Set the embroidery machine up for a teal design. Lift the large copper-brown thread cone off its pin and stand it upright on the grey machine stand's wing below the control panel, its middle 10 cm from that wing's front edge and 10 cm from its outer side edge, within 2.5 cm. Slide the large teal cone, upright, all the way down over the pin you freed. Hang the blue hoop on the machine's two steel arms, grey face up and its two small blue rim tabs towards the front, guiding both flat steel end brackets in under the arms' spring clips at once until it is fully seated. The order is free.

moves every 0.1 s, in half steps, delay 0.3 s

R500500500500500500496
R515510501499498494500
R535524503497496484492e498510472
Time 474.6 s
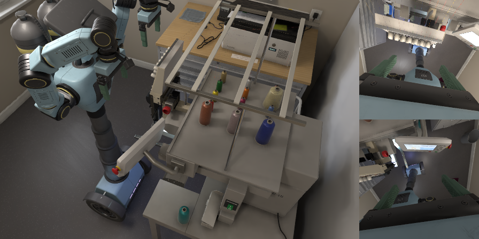C551 R449668423500600501463501407110e385651423 L474668496500600500463500407110e442651553

R556536503495494475500e497518454
R568544503494492469493e498522449
R572548504493490465500e502526449
R575546508493490463495e506530448
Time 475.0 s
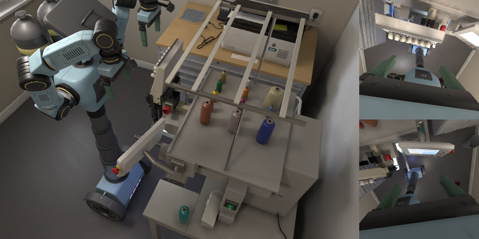C551 R456673423511599498466502406100e385653418 L474668496500600500463500407110e442650553

R575546509493490465500e511534451
R575546509493492465496e517536452
R578548513493492465500e523540453
R579548517493492463497e525536462
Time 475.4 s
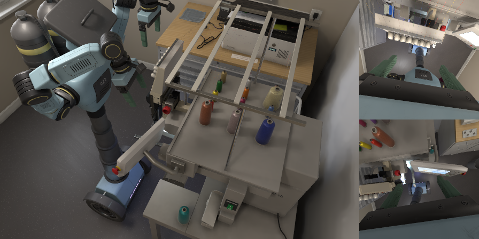C551 R472683425536593495473505404088e386659407 L474668496500600500463500407110e442651553

R580550523493492463500
R579550527491492465500
R582550531491492465500
R585552536491494465500
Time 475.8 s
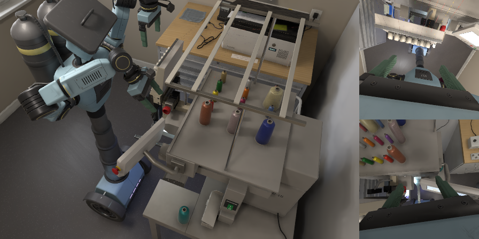C551 R491694429562578492481505402081e392666400 L474668496500600500463500407110e442650553

R584554540491494465500
R582554543491494465500
R576550542491494467500
R566542536493496473500
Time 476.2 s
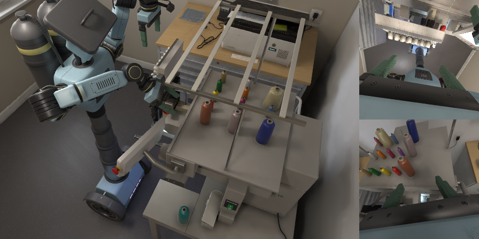C551 R506704435578562491486503401081e400668402 L474668496500600500463500407110e442650553

R545528524494498481500e541514520
R520514508e516504511
hold
R498498498500500500500
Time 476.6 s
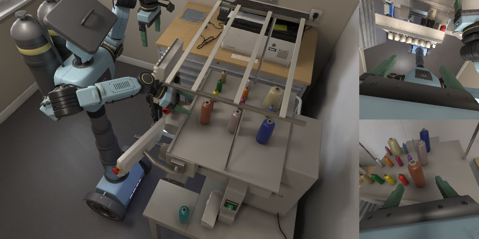C551 R520712443589545490489500401081e411671408 L475668496500600500463500407110e442651553

hold
R502500498500500500495
R514504497
R530510498500500500495
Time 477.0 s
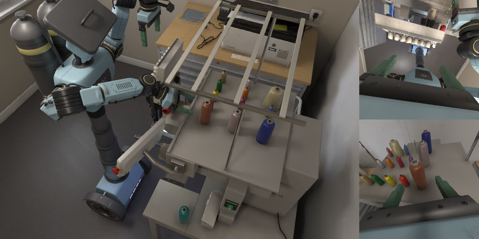C551 R520713443589544491489500401081e412671408 L474668496500600500463500407110e442650553

R547516499
R559520498500500500496
R563520498
R556514497500500500497
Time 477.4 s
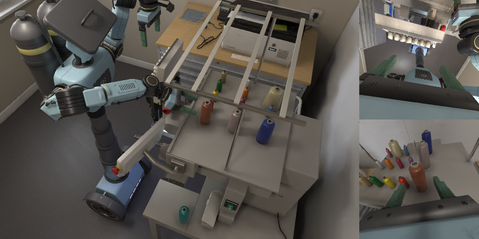C551 R528715443589544491489500401067e416674410 L474668496500600500463500407110e442650553

R546510497
R538506496
R524504497
hold
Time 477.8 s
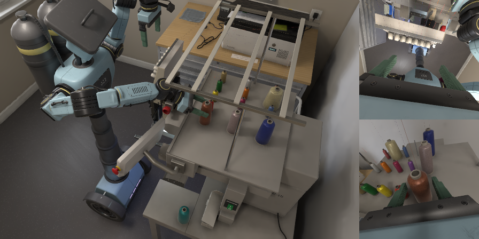C551 R538718442589544491489500401064e424679414 L474668496500600500463500407110e442650553

hold
R498498500500500500493
R500498500
R502500500500500500493
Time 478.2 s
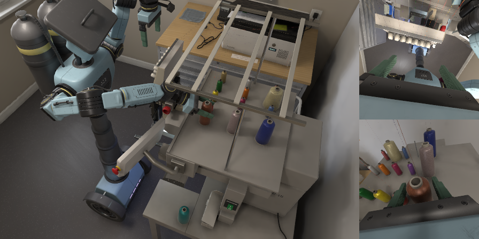C551 R541718442589544491489500401064e427681416 L475668496500600500463500407110e442650553

hold
R500500500500500500493
hold
R498500500500500500493
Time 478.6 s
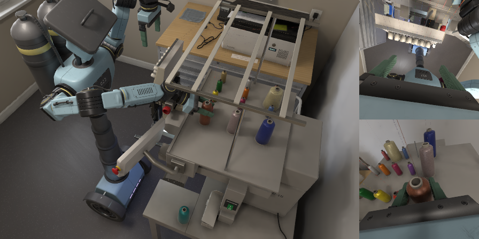C551 R542718442589544491489500401050e427681416 L475668496500600500463500407110e442651553

hold
R500494500500500500493
R500476500
R500454500
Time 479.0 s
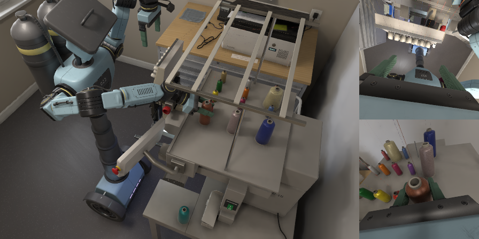C551 R541718442589544491489500401046e427681415 L474668496500600500463500407110e442651553

R500438500e488476513
R500430500
R500424500
R500428500
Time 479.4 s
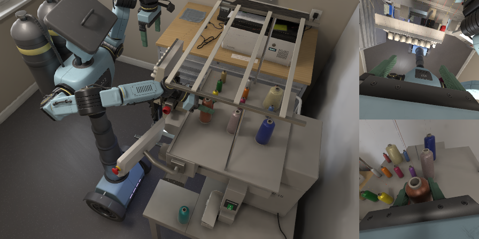C551 R542710442589544491489500401046e425678417 L474668496500600500463500407110e442650553

R500436500500500498500
R500450500
R500472502
hold
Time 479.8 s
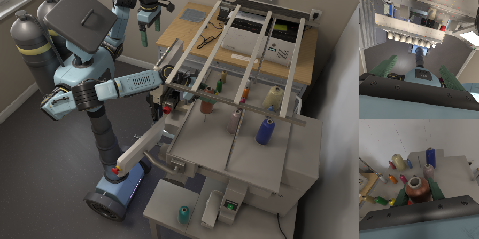C551 R541695442589544491490500401046e424675419 L474668496500600500463500407110e442650553

R500500500
hold
R494498499 L499506504500498502495
R472492504 L492528520499490504500e511502545
R444488507500498502500 L485554540496480509492e525508585
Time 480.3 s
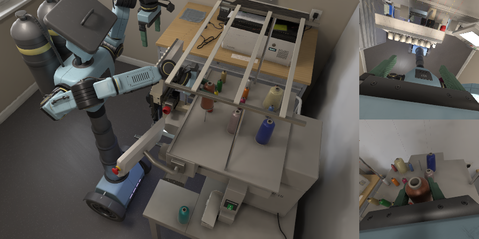C551 R542692442590544491490500401046e423674420 L475668496500600500463500407110e442650553

R417492512499496504500 L478574555494474513500e538522611
R399502516499496506500 L474586562495470517492e546536617
R393510513502496508500 L474590562495468517500e549550615
R394516511502496508500e424476466 L475590560495466517492e552564610
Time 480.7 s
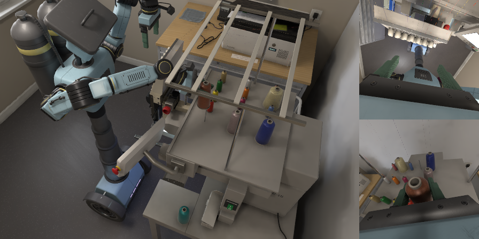C551 R533690443589544492491500400046e415669415 L473676502495600498472497404097e447652568

R396526509502496510500e428482467 L475590560493466518500e551578604
R400540508501498514500e435490470 L476590564493466518493e542584598
R405558505501500516500e456510462 L480588565495466517500e525584593
R414572499502504518500e471522457 L486588562497466517494e515590587
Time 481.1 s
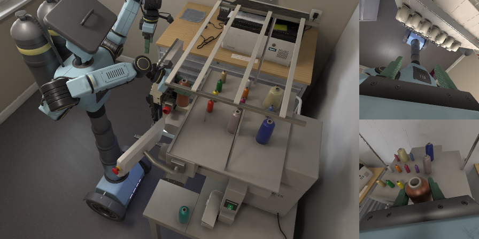C551 R511693446588548495494500400046e399664407 L467695515484598491497491400081e458666592

R425584491502506522500e481520465 L496588560497464515500e504590583
R434592487503506524500e487514476 L504586560497464515494e490590582
R442598487503508526500e495514483 L511584563496464513500e486598572
R447602488503508526500e504516487 L518582562498464513496e484604564
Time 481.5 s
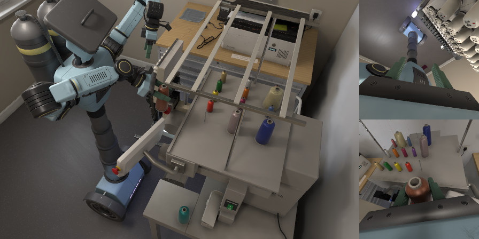C551 R491706446582558494493500400046e391667399 L463714529475595482524488404068e461685612

R450602485503508524500e510516488 L531580561500462510500
R454598483503508524500e514516487 L542576557502462508500
R456588486502508522500e516516491 L550572555503462505500
R465570491501506516500e515514493 L558568556505462505495
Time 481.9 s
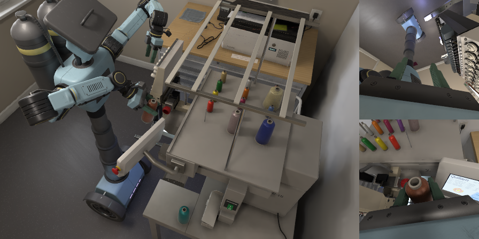C551 R479727444570571492488501401046e391670396 L467732542472592473550490414058e457706626

R481538496500504510500 L566566556505462505500
L572564555505462503500
R500500500 L574564555507462503500
L572562553507462503497
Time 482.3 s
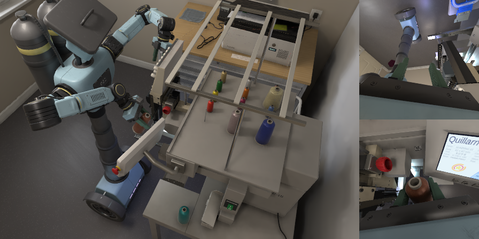C551 R471744441558580490482500402046e394673394 L480749556477592467576495435053e450721632

L564554546505468503500
L553544538504474501500
L531524520502484500500
hold
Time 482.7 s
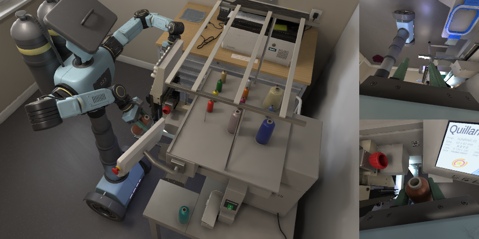C551 R471744441558581489482500402046e394672394 L493761566483592465589499455050e448726634

hold
L500498500
hold
L500500500
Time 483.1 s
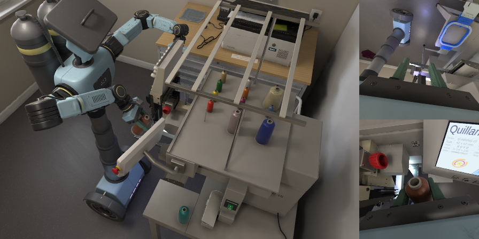C551 R471744441558581489482500402046e394672394 L499766570486593465593500464050e447727634

R500508500e498510498 L500508500e500508500
R498522500e498524498 L500522500e500522500
R498536500e498536498 L500538500e502536500
R500546500e502542500 L500546500e500542500
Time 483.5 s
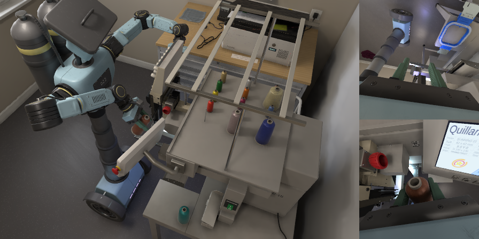C551 R471744441558581489482500402046e394673394 L499766570486593465593500463050e447727634

R500552500e504546499 L500552500e500544500
R500550500e504546499 L500552500e500544500
R500544500e500544500 L500544500e500544500
R500542500e498542500 L500542500e500544500
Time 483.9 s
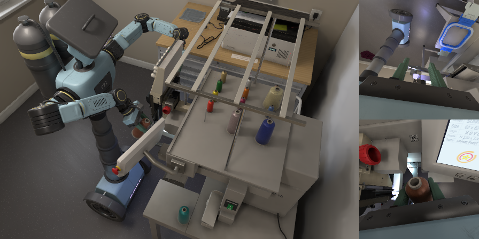C551 R471755441558581489482500402046e395682394 L499776570486593465593500463050e447736634

R500540500e498542500 L498542500e500544500
R500538500e498542498 L500540500e500542500
R500540500e498542498 L500540500e502542500
R500542500e498542500 L500542500e502544500
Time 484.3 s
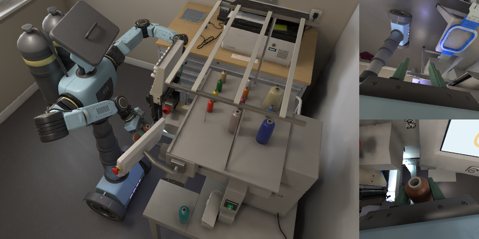C551 R471763441558581489482500402046e395691394 L499784570486593465593500463050e447745634

R500538500e496540501 L500538500e502544500
R500524500e492534500 L500526500e502536500
R498510500
hold
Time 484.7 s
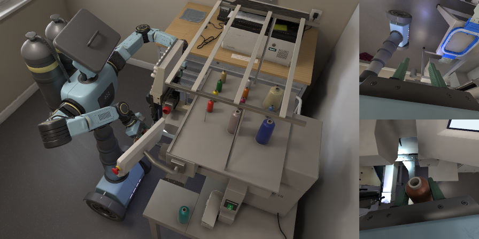C551 R471772441558581489482500402046e394701394 L499793570486593465593500463050e447755634

hold
hold
hold
R500524482500492498500
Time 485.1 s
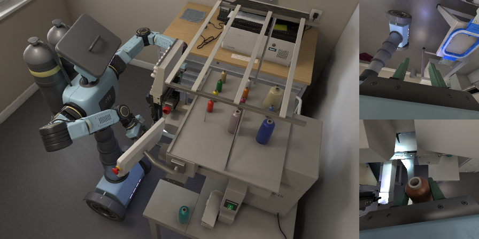C551 R471774441558581489482500402046e394703394 L499795570486593465593500463050e447757634

R503548463501486494500e490568439
R502566447502482491500e478612413
R502574436502480489500e462630414
R503576434500478490500e449626431
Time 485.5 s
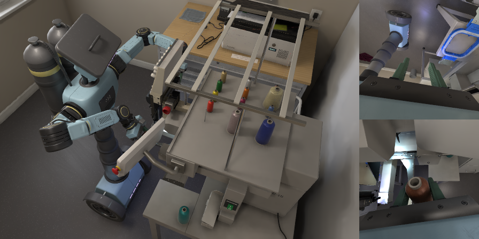C551 R471778439559580491486500401046e393709388 L499796570486593465593500463050e447757634

R504576438500478488500e441612449
R508576439500478488500e442598465
R516578436502480487500e448584476
R526574438503482483500e460572485
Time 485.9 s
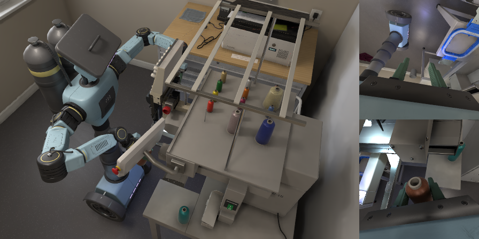C551 R472793425566575501501501400046e383735373 L499795570486593465593500463050e447757634

R537570442502482481500
R553564447504484479500
R566558452505486475500
R577552458507488472500
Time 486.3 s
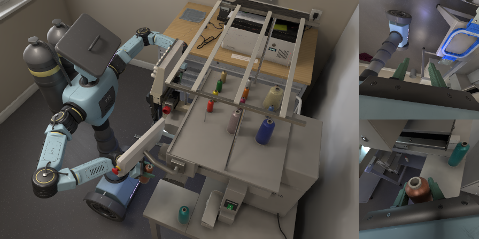C551 R477812410574566514517501402046e375751369 L499796570486593465593500463050e447757634

R580546464507490474500
R568546472506494478500
R547544482505496483500
R527534491
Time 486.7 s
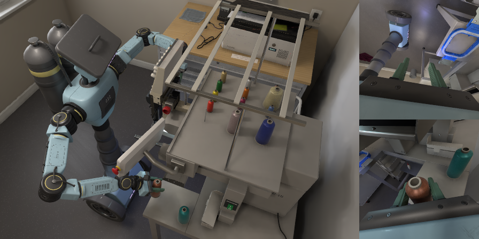C551 R490823401582553522526500403046e383762370 L499795570486593465593500463050e447757634

R512522498
hold
R501504504502502500500
hold
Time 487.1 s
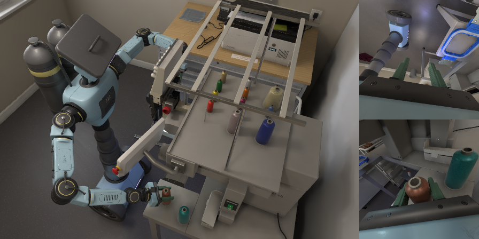C551 R498832397586544526529499404046e387773373 L499795570486593465593500463050e447757634

hold
R501504504500500502523
hold
R502502502502500500500
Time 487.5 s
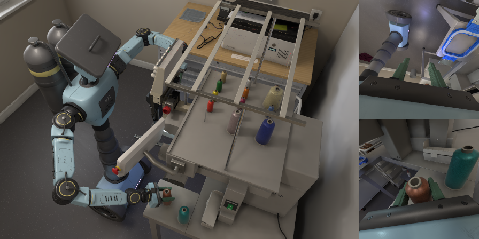C551 R499832397587543525528500404046e386774373 L499795570486593465593500463050e447757634

hold
R496500501
R479496496
R456496486
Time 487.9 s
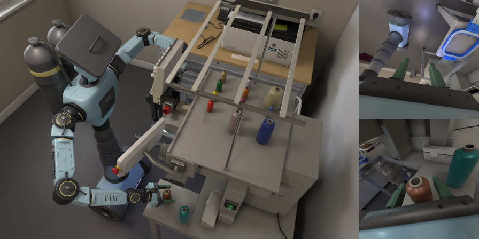C551 R499833397586544525528500404069e386774373 L499796570486593465593500463050e447757634

R442494473
R437494462500498498508e447474488
R451494438501496494500e465468491
R474496420504496489504e493472495
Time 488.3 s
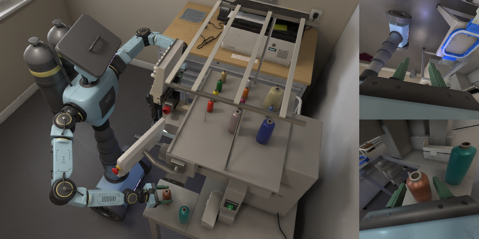C551 R492832395586544525528500404069e379772371 L499796570486593465593500463050e447757634

R504496409504500487500e518486500
R528494413504504487500
R543496428504508489500
R544496446502508491500
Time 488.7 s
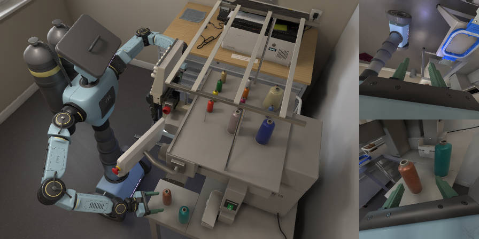C551 R484831381588538528530500405080e376767370 L499795570486593465593500463050e447757634

R531496471501506496500
hold
hold
R498500500
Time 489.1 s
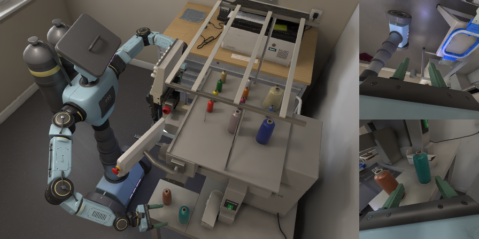C551 R492830367592531524525500403080e384770372 L499796570486593465593500463050e447757634

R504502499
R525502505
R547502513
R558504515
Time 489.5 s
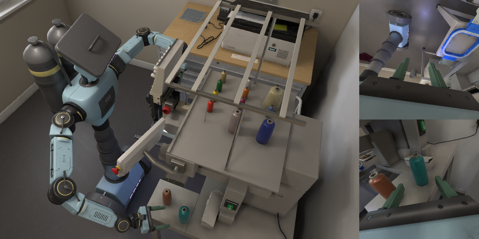C551 R493830367592531524525500403080e384770372 L499795570486593465593500463050e447757634

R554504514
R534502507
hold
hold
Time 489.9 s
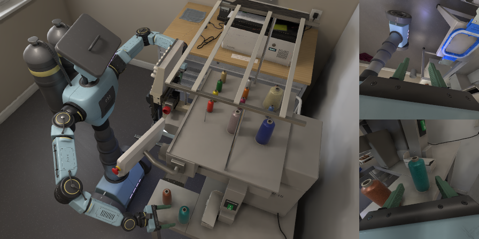C551 R502830369592531524525500403080e394772375 L499796570486593465593500463050e447757634

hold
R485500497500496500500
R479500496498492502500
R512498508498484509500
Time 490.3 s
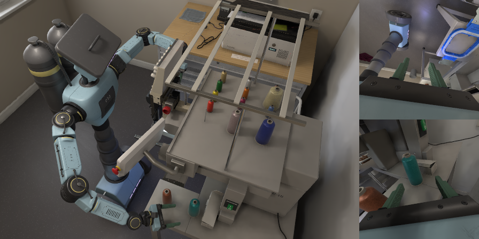C551 R505830370592531524525500403080e395773375 L499795570486593465593500463050e447757634

R554498526496480513500
R573496541496488513500
R561500541496500509500
R532500526497504505500
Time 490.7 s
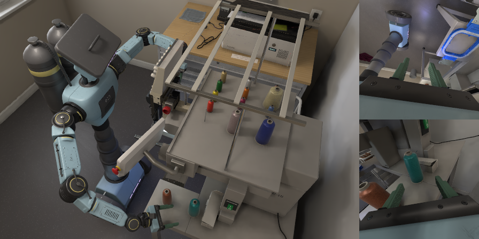C551 R506830370589535531533500406080e402770378 L498795570486593465593500463050e447757634

R510500508
R502500500
hold
R502500502500500500497
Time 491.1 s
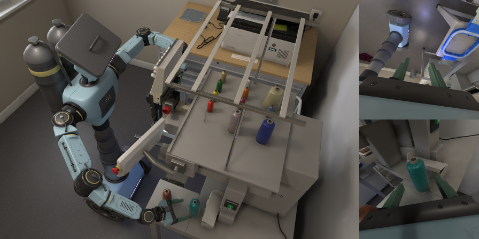C551 R516830377586540532534500406080e410769381 L499795570486593465593500463050e447757634

R516502507
R533506514500500500493
R546508517
R551508518500500500497
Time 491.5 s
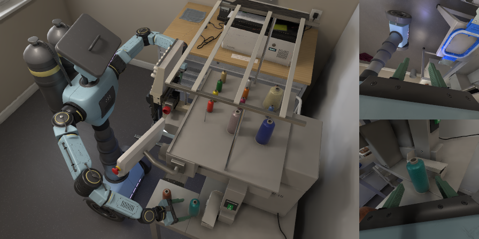C551 R518830378586540532534500406077e411769382 L499795570486593465593500463050e447757634

R544504518
R536502515
R522502508
hold
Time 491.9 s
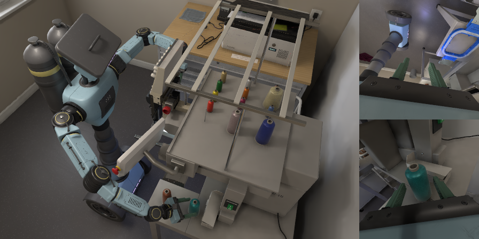C551 R527831381586540532535500406070e421773390 L499796570486593465593500463050e447757634

hold
R498500498500500500493
hold
hold
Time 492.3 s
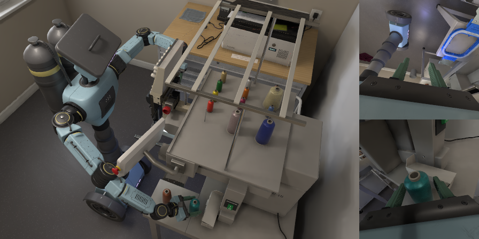C551 R530832382586540532535500406070e424775394 L499796570486593465593500463050e447757634

R500498500500500500493
hold
R500500498500500500493
hold
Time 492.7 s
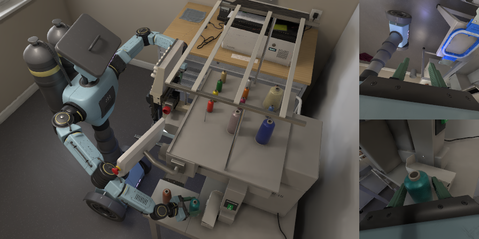C551 R530832382586540532535500406057e423775393 L499796570486593465593500463050e447757634

R500500500500500500493
hold
R500500500500500500493
R500498500
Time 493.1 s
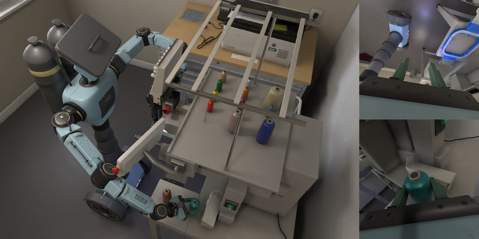C551 R530831382586540532535500406053e423775393 L499796570486593465593500463050e447757634

R489480496
R480462492
R484466493
hold
hold
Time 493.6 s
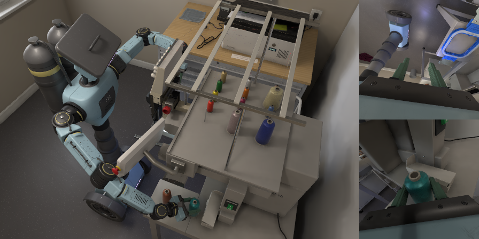C551 R529829382586540531534500406053e420770389 L499796570486593465593500463050e447757634

R500500500
hold
hold
R471494489500502500500
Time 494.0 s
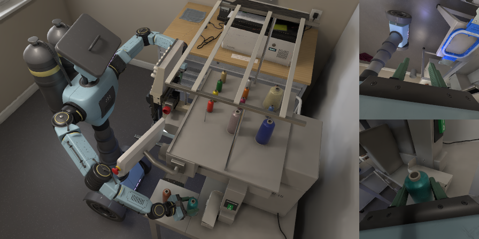C551 R528826381586541532535500406053e419769388 L499796570486593465593500463050e447757634

R438490478500506500500
R408484469500508500500
R397480476500508500500
R396476490499510506500
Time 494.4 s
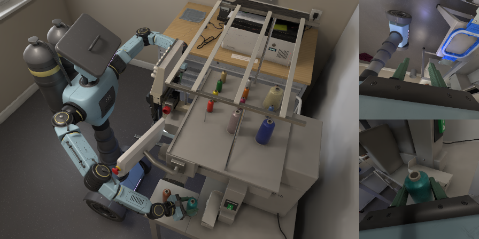C551 R524826380586541530533500406053e412766382 L499796570486593465593500463050e447757634

R398474510498514513500e393448462 Le500502500
R405470533498520519500e405440476 Le500504500
R411468552498522523500e416446486
R421466567497524525500
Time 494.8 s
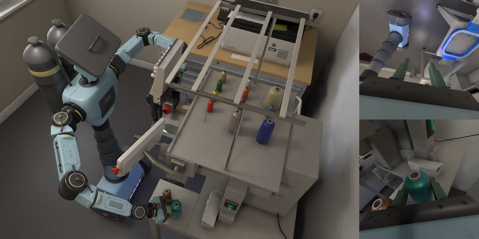C551 R502821376587543523526500403053e389757371 L499796570486593465593500463050e447757634

R432466577498522529500e442492495
R443454581499522525500e467504498
R451446581498522521500e490496500
R462436577499522516500e515484503
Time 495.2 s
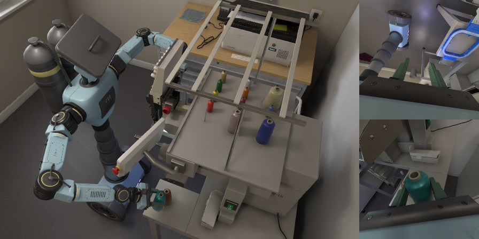C551 R484814388581558508508501400053e373751369 L499795570486593465593500463050e447757634

R471432577501520514500e534470506
R476426576500520510500
R482422575499520506500 L500500500
R486418574501520504500
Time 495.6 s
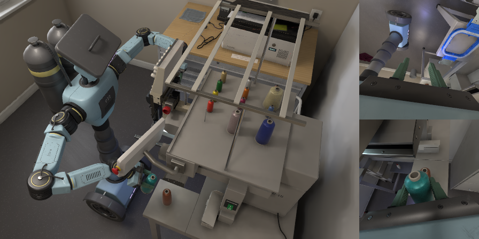C551 R474802405572569495492501400053e373748370 L499796570486593465593500463050e447757634

R490416573501518504500
R494416573501518504500e571420539
R496414570500518502500e567414550
R499410567500516500500e556418554
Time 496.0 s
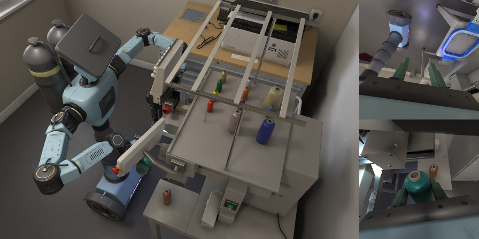C551 R470786420568572485478501402053e386736373 L499796570486593465593500463050e447757634

R500410563500514498500e544424557
R503406556500512498500e532430557
R508400551499508496500e521436555
R514396542499504494500e512444549
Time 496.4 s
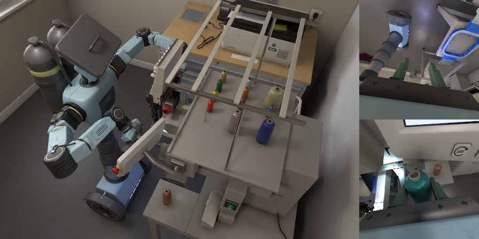C551 R469767435564573477466500406053e398719385 L499796570486593465593500463050e447757634

R519394533498502492500e504452542
R527392521498498490500e498462533
R531392510496494491500
R536390497496490489500
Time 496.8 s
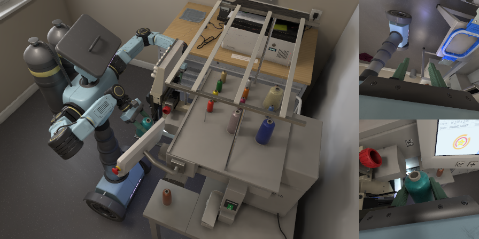C551 R471745445565571473461501408053e401706395 L499796570486593465593500463050e447757634

R543394489495486485500
R549396482495484483500
R557400480495484485500
R568408482497484484500e511494514
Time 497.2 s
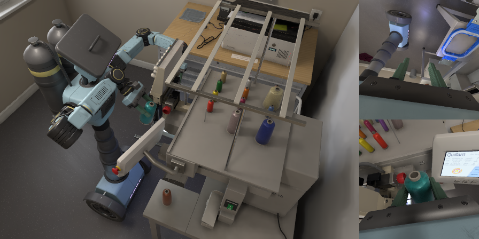C551 R478722447571565475466501406053e400702399 L499796570486593465593500463050e447757634

R577418487495484485500
R589430488495484485500
R598446493497486484500
R607468497497488486500
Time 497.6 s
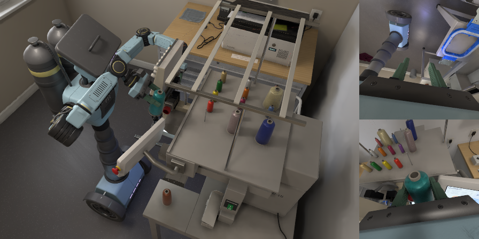C551 R491702443581556483478501402053e403701402 L499796570486593465593500463050e447757634

R612484500498490488500
R615494504498492488500
R611498504498494488500
R599500505500494490500
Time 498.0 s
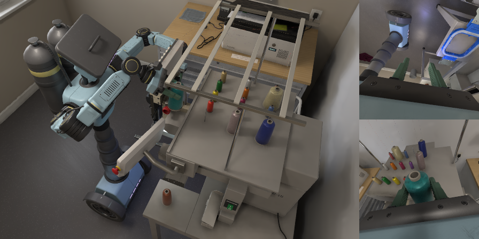C551 R512691441587548490488500401053e415703410 L499796570486593465593500463050e447757634

R580500504500494492500
R546500505
R515500503
hold
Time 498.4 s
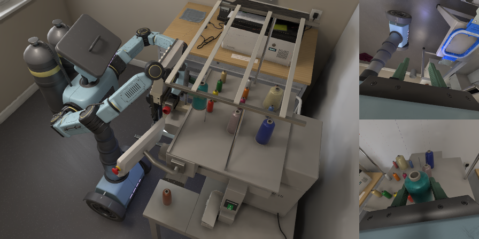C551 R535691442591542494493500400053e427708423 L499796570486593465593500463050e447757634

hold
R500512500
R500524500
R500534500
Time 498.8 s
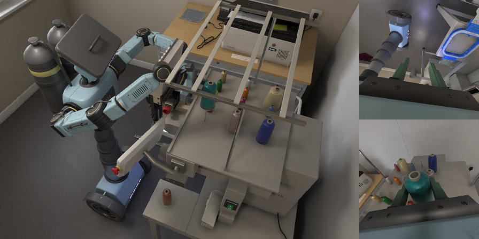C551 R538691442591540494494500400053e429708424 L499796570486593465593500463050e447757634

R498542500
R500558500
R500572502
R500578502
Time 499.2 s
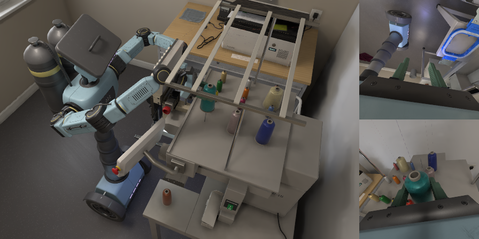C551 R538696442591540494494500400053e428711419 L499796570486593465593500463050e447757634

R498578500
R498560500
R500540500
R500518502
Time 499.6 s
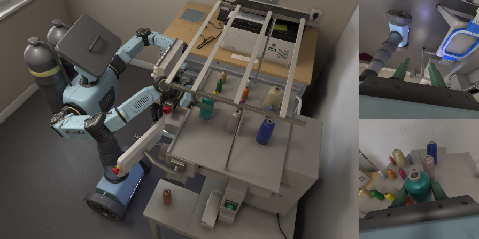C551 R539712442591540494494500400053e427716411 L499796570486593465593500463050e447757634

hold
hold
hold
R500508500500500502520
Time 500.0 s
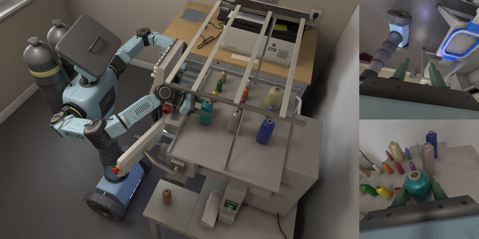C551 R538718442592540494494500400053e427718409 L499796570486593465593500463050e447757634

hold
hold
hold
R490490500
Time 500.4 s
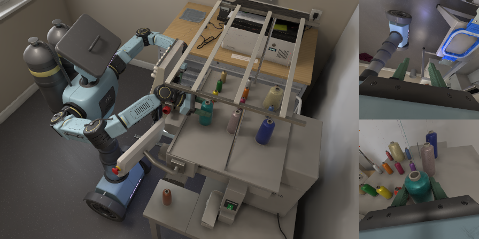C551 R538719442591540494494500400061e427718409 L499796570486593465593500463050e447757634

R474472501
R453456501
R435450501499502504500e460464485
R420456498500504508500e451462481
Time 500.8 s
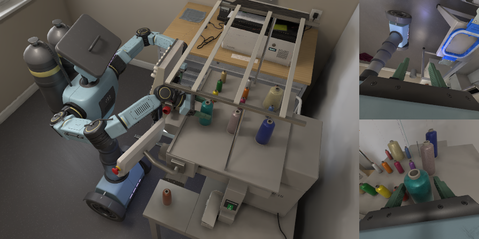C551 R537718442591540494494500400073e426717408 L499796570486593465593500463050e447757634

R407466494500506512500e446466476
R400476487503508514500e444472473
R395480484503510516500
R393486485502508518500
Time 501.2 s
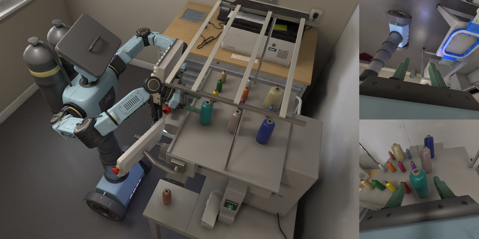C551 R522708442590544492492500400073e416710404 L499796570486593465593500463050e447757634

R391494485502506520500
R390506481502502522500
R392518479503498524500
R393528476503496526500
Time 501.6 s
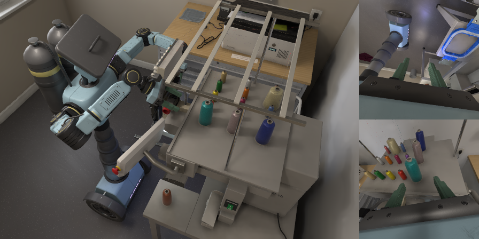C551 R499704439584554488486500401073e403705398 L499796570486593465593500463050e447757634

R397536476504492528500e444516462
R405542476503490526500e446520464
R416538480503492524500
R440526485502494518500
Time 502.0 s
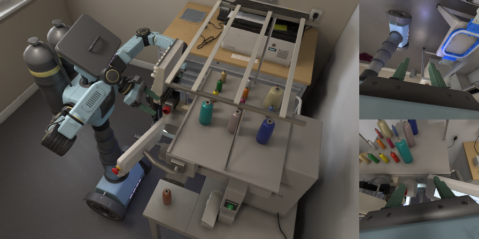C551 R474710434572569492489500401073e391707390 L499796570486593465593500463050e447757634

R475512495
hold
R502502500
hold
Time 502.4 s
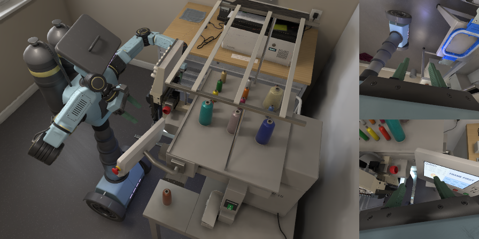C551 R461715431564577496493500400073e384711385 L499795570486593465593500463050e447757634

R500504498 L500502500
R500512500e500512500 L500512500e500512500
R500526500e500528502 L500528500e500528500
R500540500e500540500 L500542500e500542500
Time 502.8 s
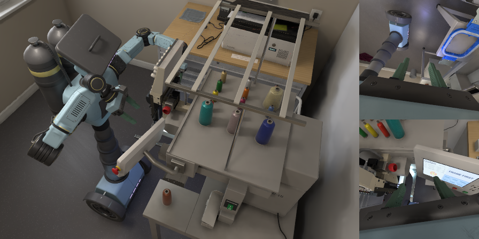C551 R461716431564577496493500400073e385711385 L499796570486593465593500463050e447757634

R500550500e500544498 L500550500e500544500
R500550500e499544496 L500548500e500540500
R500542500e500540500 L498542500e500538500
R500540502e500540500 L500540500e500540500
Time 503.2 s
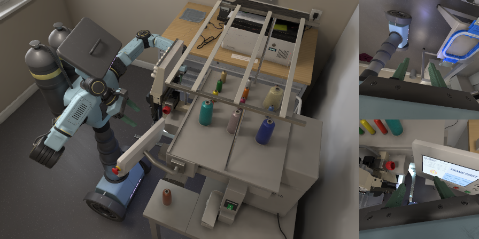C551 R461722431563577496493500400073e384719384 L499803570486593465593500463050e447765634

R500542502e500540500 L500542500e500540500
R500538500e500538500 L502538500e502540500
R500536498e500538502 L500536500e502538500
R500538500e500540502 L500536500e500540500
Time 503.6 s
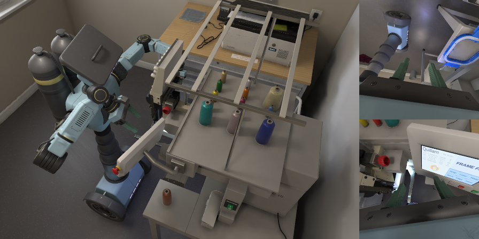C551 R461732431564577496493500400073e384728384 L499812570486593465593500463050e447773634

R500542500e500542502 L498542500e500542500
R500542500e500542500 L500542500e500544500
R500538500e500540502 L500540500e502542500
R500526500e501534504 L500526500e502536500
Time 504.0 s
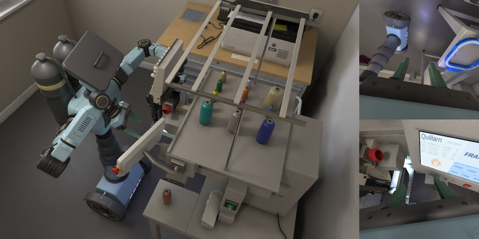C551 R461741431564577496493500400073e384736384 L499821570486593465593500463050e447782634

R500512500 L500512500e502520500
hold
hold
L500502500
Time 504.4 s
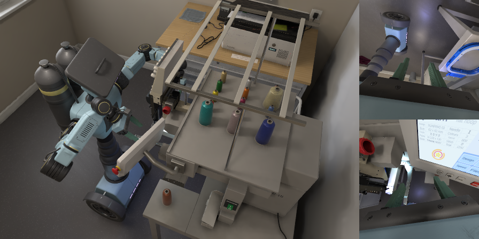C551 R461748431564577496493500400073e384743385 L499828570486593465593500463050e447789634

hold
E499501
E490513
E475532
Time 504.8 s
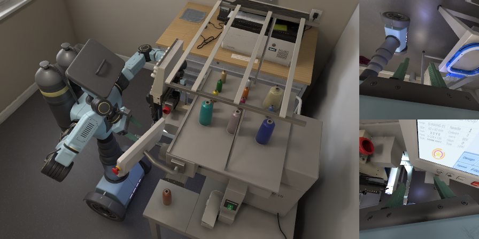C551 R461747431564577496493500400073e384743385 L499828570486593465593500463050e447789634

E465545
E469539
hold
hold
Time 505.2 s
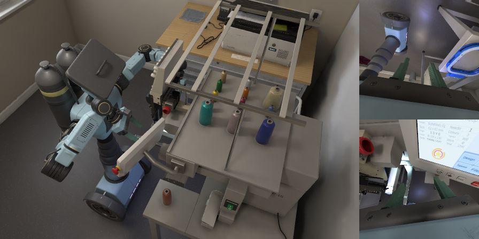C551 R461748431564577496493500400073e384743385 L499828570486593465593500463050e447789634

hold
hold
hold
hold
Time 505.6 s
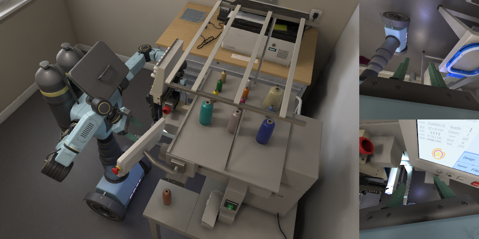C551 R461748431564577496493500400073e384743385 L499828570486593465593500463050e447789634

L527508486
L554518472
L575526461
L586528455
L591528453
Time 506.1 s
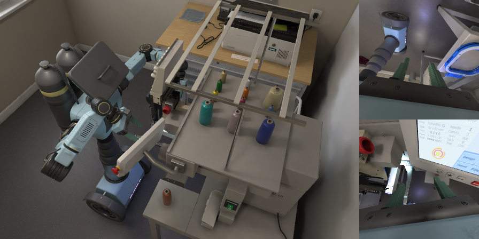C551 R461748431564577496493500400073e384743385 L504829567486593465593500463050e452786631

L590528453
L580524457e565478432
L566520464
L538512480
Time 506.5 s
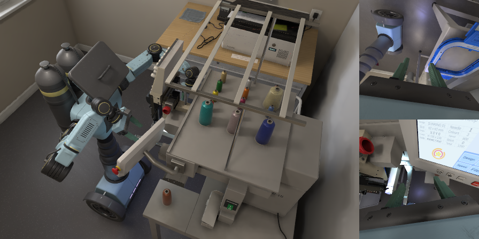C551 R461748431564577496493500400073e384743385 L523836557485593465593501463050e469778618

L513504493
hold
hold
L496514495502500499497
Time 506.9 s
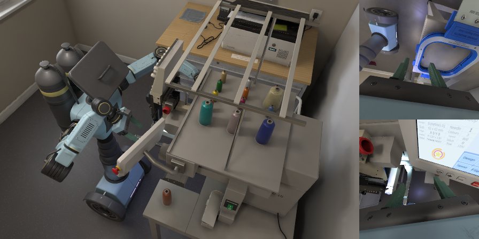C551 R461748431564577496493500400073e384743385 L532838552486592465593500463050e476777610

L494530489502500499491
L491542486
L491544486500500500495
L493540486
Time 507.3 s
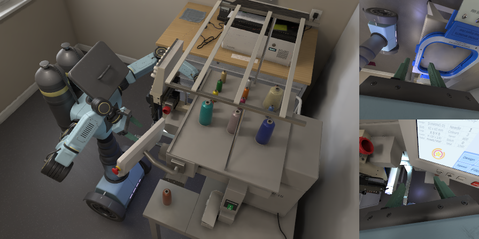C551 R461748431564577496493500400073e384743385 L531841551486593465593500463041e476777610

L496532489
L498518494
L499506498
hold
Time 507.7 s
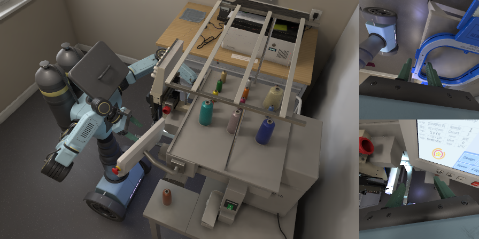C551 R461748431564577496493500400073e384743385 L530850548486593465593500463036e478780609

L500498500500500500464
hold
L500500500
hold
hold
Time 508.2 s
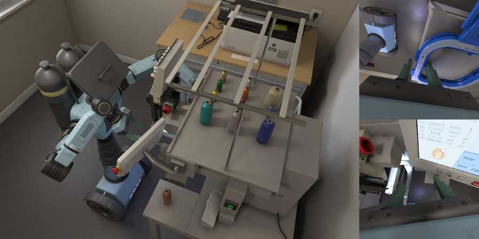C551 R461748431564577496493500400073e384743385 L530850547486593465593500463029e478780609

hold
L498498501
L494482502
L487466505
L474458509
L460464514e465492540
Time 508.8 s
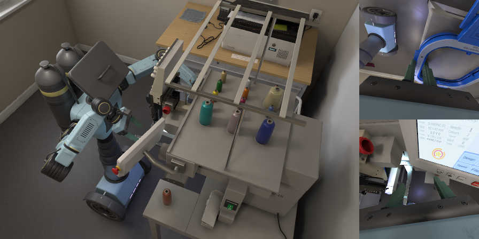C551 R461748431563577496493500400073e384743385 L529850548486593466593500463018e477780609

L472474512497500497500e476494528
L491486503e488496513
hold
hold
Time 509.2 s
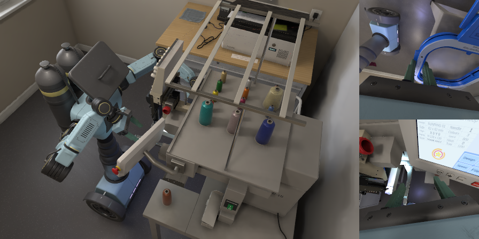C551 R461748431563577496493500400073e384743385 L523844550485593466593502463018e473778615

L500494500498500494500 E500499
E496488
L502496499 E492475
E490469
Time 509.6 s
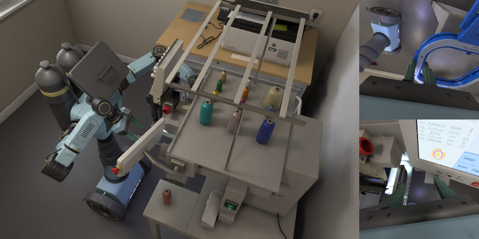C551 R461748431563577496493500400073e384743385 L523843550485593466593502463018e472778615

hold
hold
hold
hold
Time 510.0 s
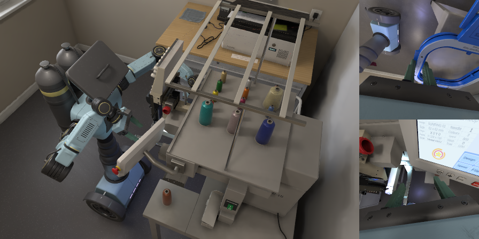C551 R461748431563577496493500400073e384743385 L523843550486593466593501463018e472778615

L501496502498500494500
hold
hold
L478496520
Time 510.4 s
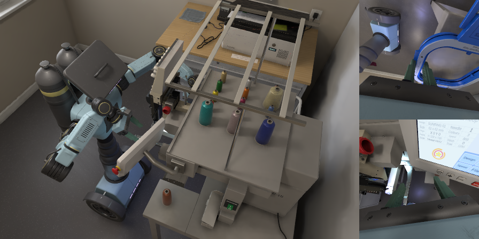C551 R461748431563577496493500400073e384743385 L523843550486593466593501463018e472778615

L452498543
L430500562
L422500570497500499500
L420500570
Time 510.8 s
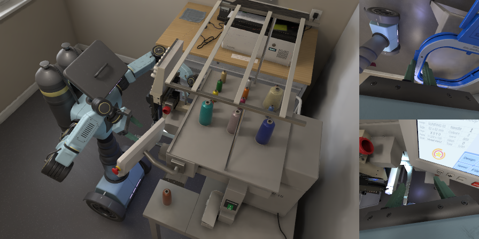C551 R461748431563577496493500400073e384743385 L520843553487593466593500463018e467780621

L419502571
L417500574
L417500574e393564534
L416494570e394568521
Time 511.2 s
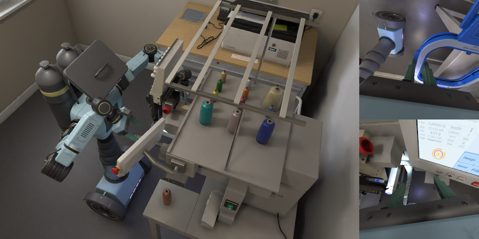C551 R461748431563577496493500400073e384743385 L503844568487593465593500464018e447790634

L414484564e397560511
L413466552e403546504
L412450539e413516502
L423428518e432484503
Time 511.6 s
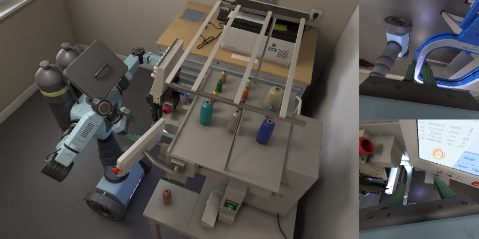C551 R461748431563577496493500400073e384743385 L485844584487593465593500464018e425803640

L433414499e457460504
L445404481e476448505
Re502500499 L451402470e490442506
L457400463499502498500e503438503
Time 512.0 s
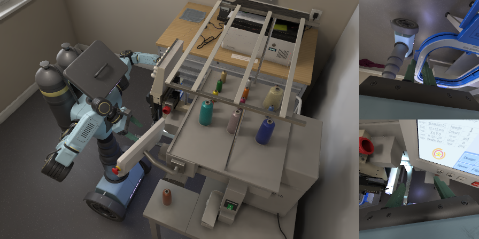C551 R461747431564577496493500400073e384743385 L468832590487593465593499464018e409802641

L460402458e512440504
Re500500500 L463402455e531456503
Re500500500 L466402451497500499500e556472501
L471402449e582480495
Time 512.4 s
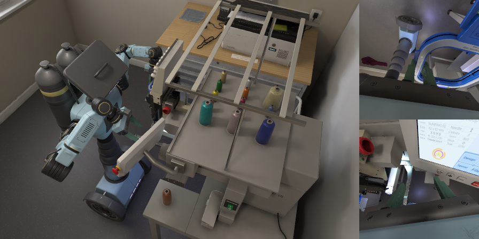C551 R461748431563577496493500400073e385743385 L458812584487593466593500463018e409790642

L472404445497500499500
L470410435
L465424423
L465450411496502500500e663478433
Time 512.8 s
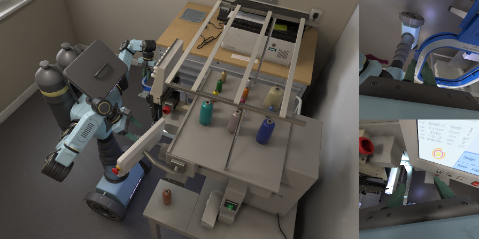C551 R461748431563577496493500400073e385743385 L450790572487593466593500464018e425785641

L465474400e649466415
L464490394e627456409
L465500391e608452403
L465506391e589444394
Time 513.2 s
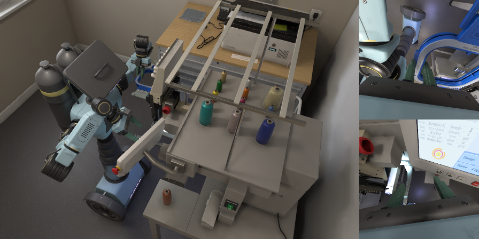C551 R461748431563577496493500400073e385743385 L443780557487593466593500464018e457779628

L466506393e576442388
L474512396
L481518402
L493524417499500503500
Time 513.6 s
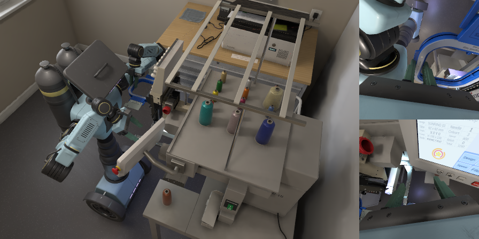C551 R461748431563577496493500400073e385743385 L436781535486593466593500463018e477768606

L501528433500500504500
L505526447500500504500
L505520457
L502508473
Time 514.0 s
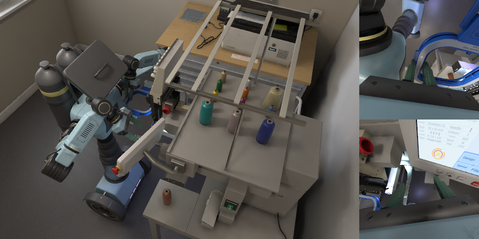C551 R461748431563577496493500400073e385743385 L432786516484593467593502463018e485764587

L500500489497500499500
hold
hold
L512498497500502500500
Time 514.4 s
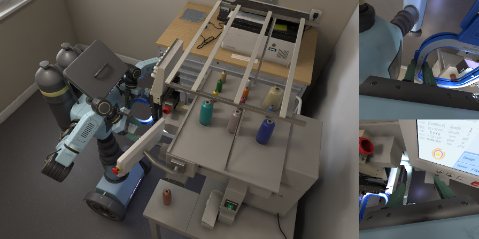C551 R461748431563577496493500400073e385743385 L433791509482593467593505463018e488765582

L521502494501502502500
L527508492501500502500
L527510492500500500500
L523510493
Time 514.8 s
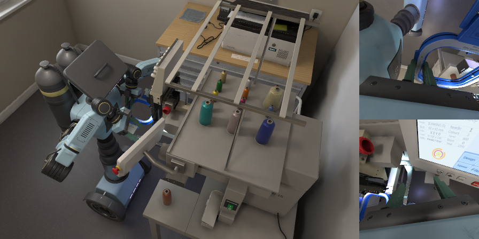C551 R461748431564577496493500400073e385743385 L434791509480593468592507462018e488768582

L521508494
L520504492
L520502492
L520502492
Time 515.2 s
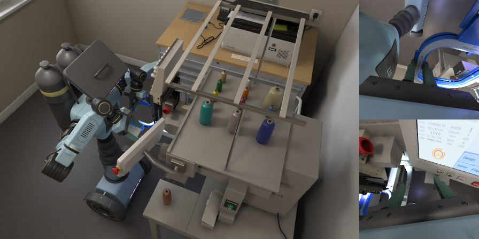C551 R461748431564577496493500400073e385743385 L440794507479592468592508462018e489771583

L520504492500500500500
L520504492
L519504493
L513502495
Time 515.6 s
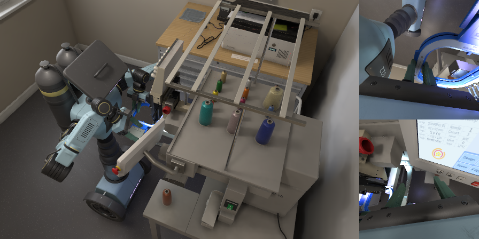C551 R461748431564577496493500400073e385743385 L444794505479593468592508462018e489773583

hold
L500502500
hold
L502502499
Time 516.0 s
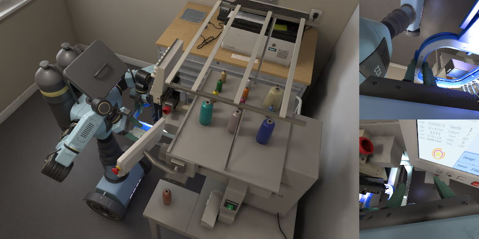C551 R461748431564577496493500400073e385743385 L447795504479592468592508462018e490774583

L507504497
L517504493499500498500
L524506490499500496500
L526506490498498494500
L524506490498498494500
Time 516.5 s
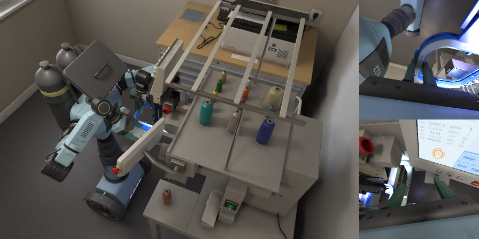C551 R461748431564577496493500400073e385743385 L447795504480593468592507462018e490775583

L522506491501500497510
L517506493
L507504497499500498500
hold
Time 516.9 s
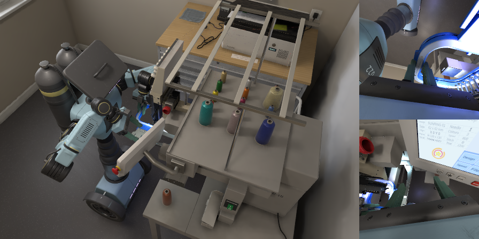C551 R461748431564577496493500400073e385743385 L452795502482593467592505462018e490776582

L500500500499500496500
L504498499496500491500
L507498497493500483500
L511496496490500476500
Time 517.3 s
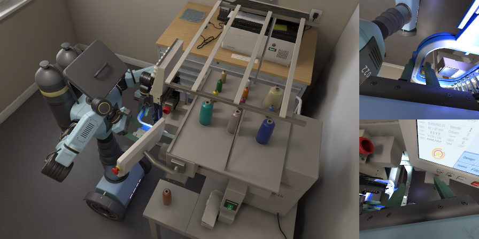C551 R461748431564577496493500400073e385743385 L453796501482593467592504462028e490776582

L515496494490500474500
L517498493493500481500
L519500493496500489500
L519500493497500493500
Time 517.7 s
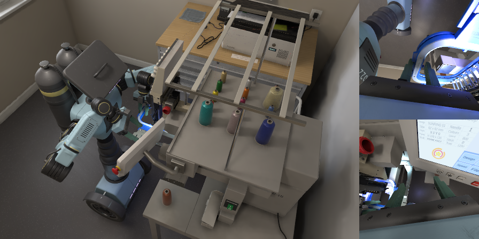C551 R461748431564577496493500400073e385743385 L455796501495593463592490462029e489774583

L519500493498498494500
L517500493498498494500
L511502496498500494500
hold
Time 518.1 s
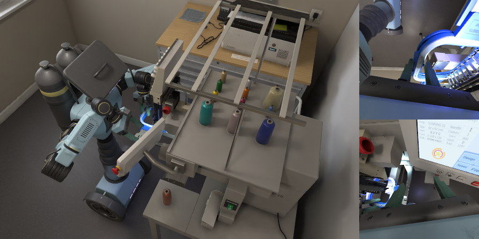C551 R461748431564577496493500400073e385743385 L458795499502591459591481462028e489774583

L509502496
hold
hold
L504502499
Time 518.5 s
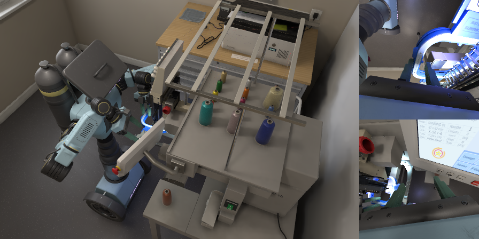C551 R461747431564577496493500400073e385743385 L459795499504591459590479463030e489774583

L496502501
L491502504
L487502505
hold
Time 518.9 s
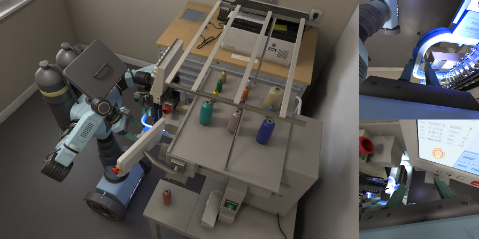C551 R461748431564577496493500400073e385743385 L459795499504591459590479463028e489774583

L497498503500500500506
L501490504
L502480506
L499468513
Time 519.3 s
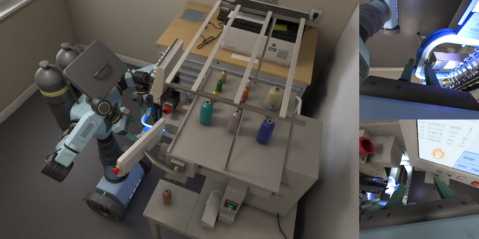C551 R461748431563577496493500400073e385743385 L457795500505591458590479463034e489773583

L494460522501500504509
L479456539504500511500
L466458550507500517507
L462464550507500517500
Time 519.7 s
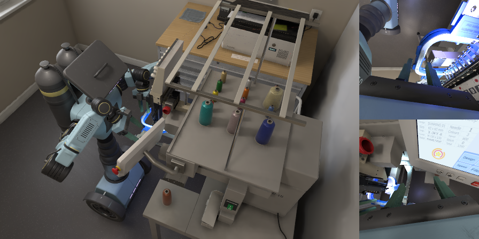C551 R461748431564577496493500400073e385743385 L457789503504591459591479463043e488770585

L467470541507500517500
L480482525504500511500
hold
hold
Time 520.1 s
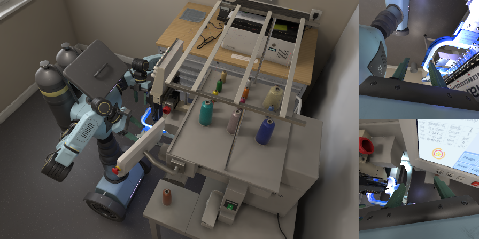C551 R461748431564577496493500400073e385743385 L449781513493593463592492462050e485767590

hold
hold
hold
hold
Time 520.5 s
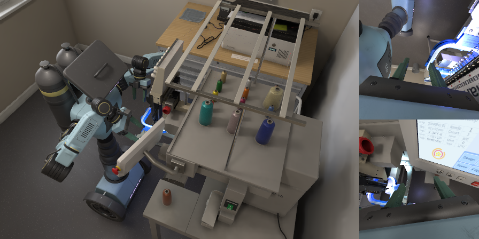C551 R461748431564577496493500400073e385743385 L449780514491593464592494462050e485767591

hold
hold
hold
hold
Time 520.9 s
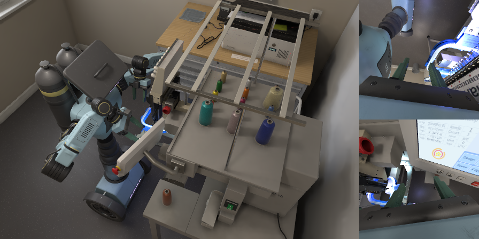C551 R461748431564577496493500400073e385743385 L449780514491593464592494462050e485767591

hold
hold
hold
hold
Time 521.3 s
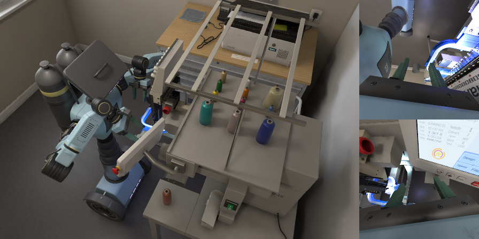C551 R461748431564577496493500400073e385743385 L449780514491593464592494462050e485767591

done
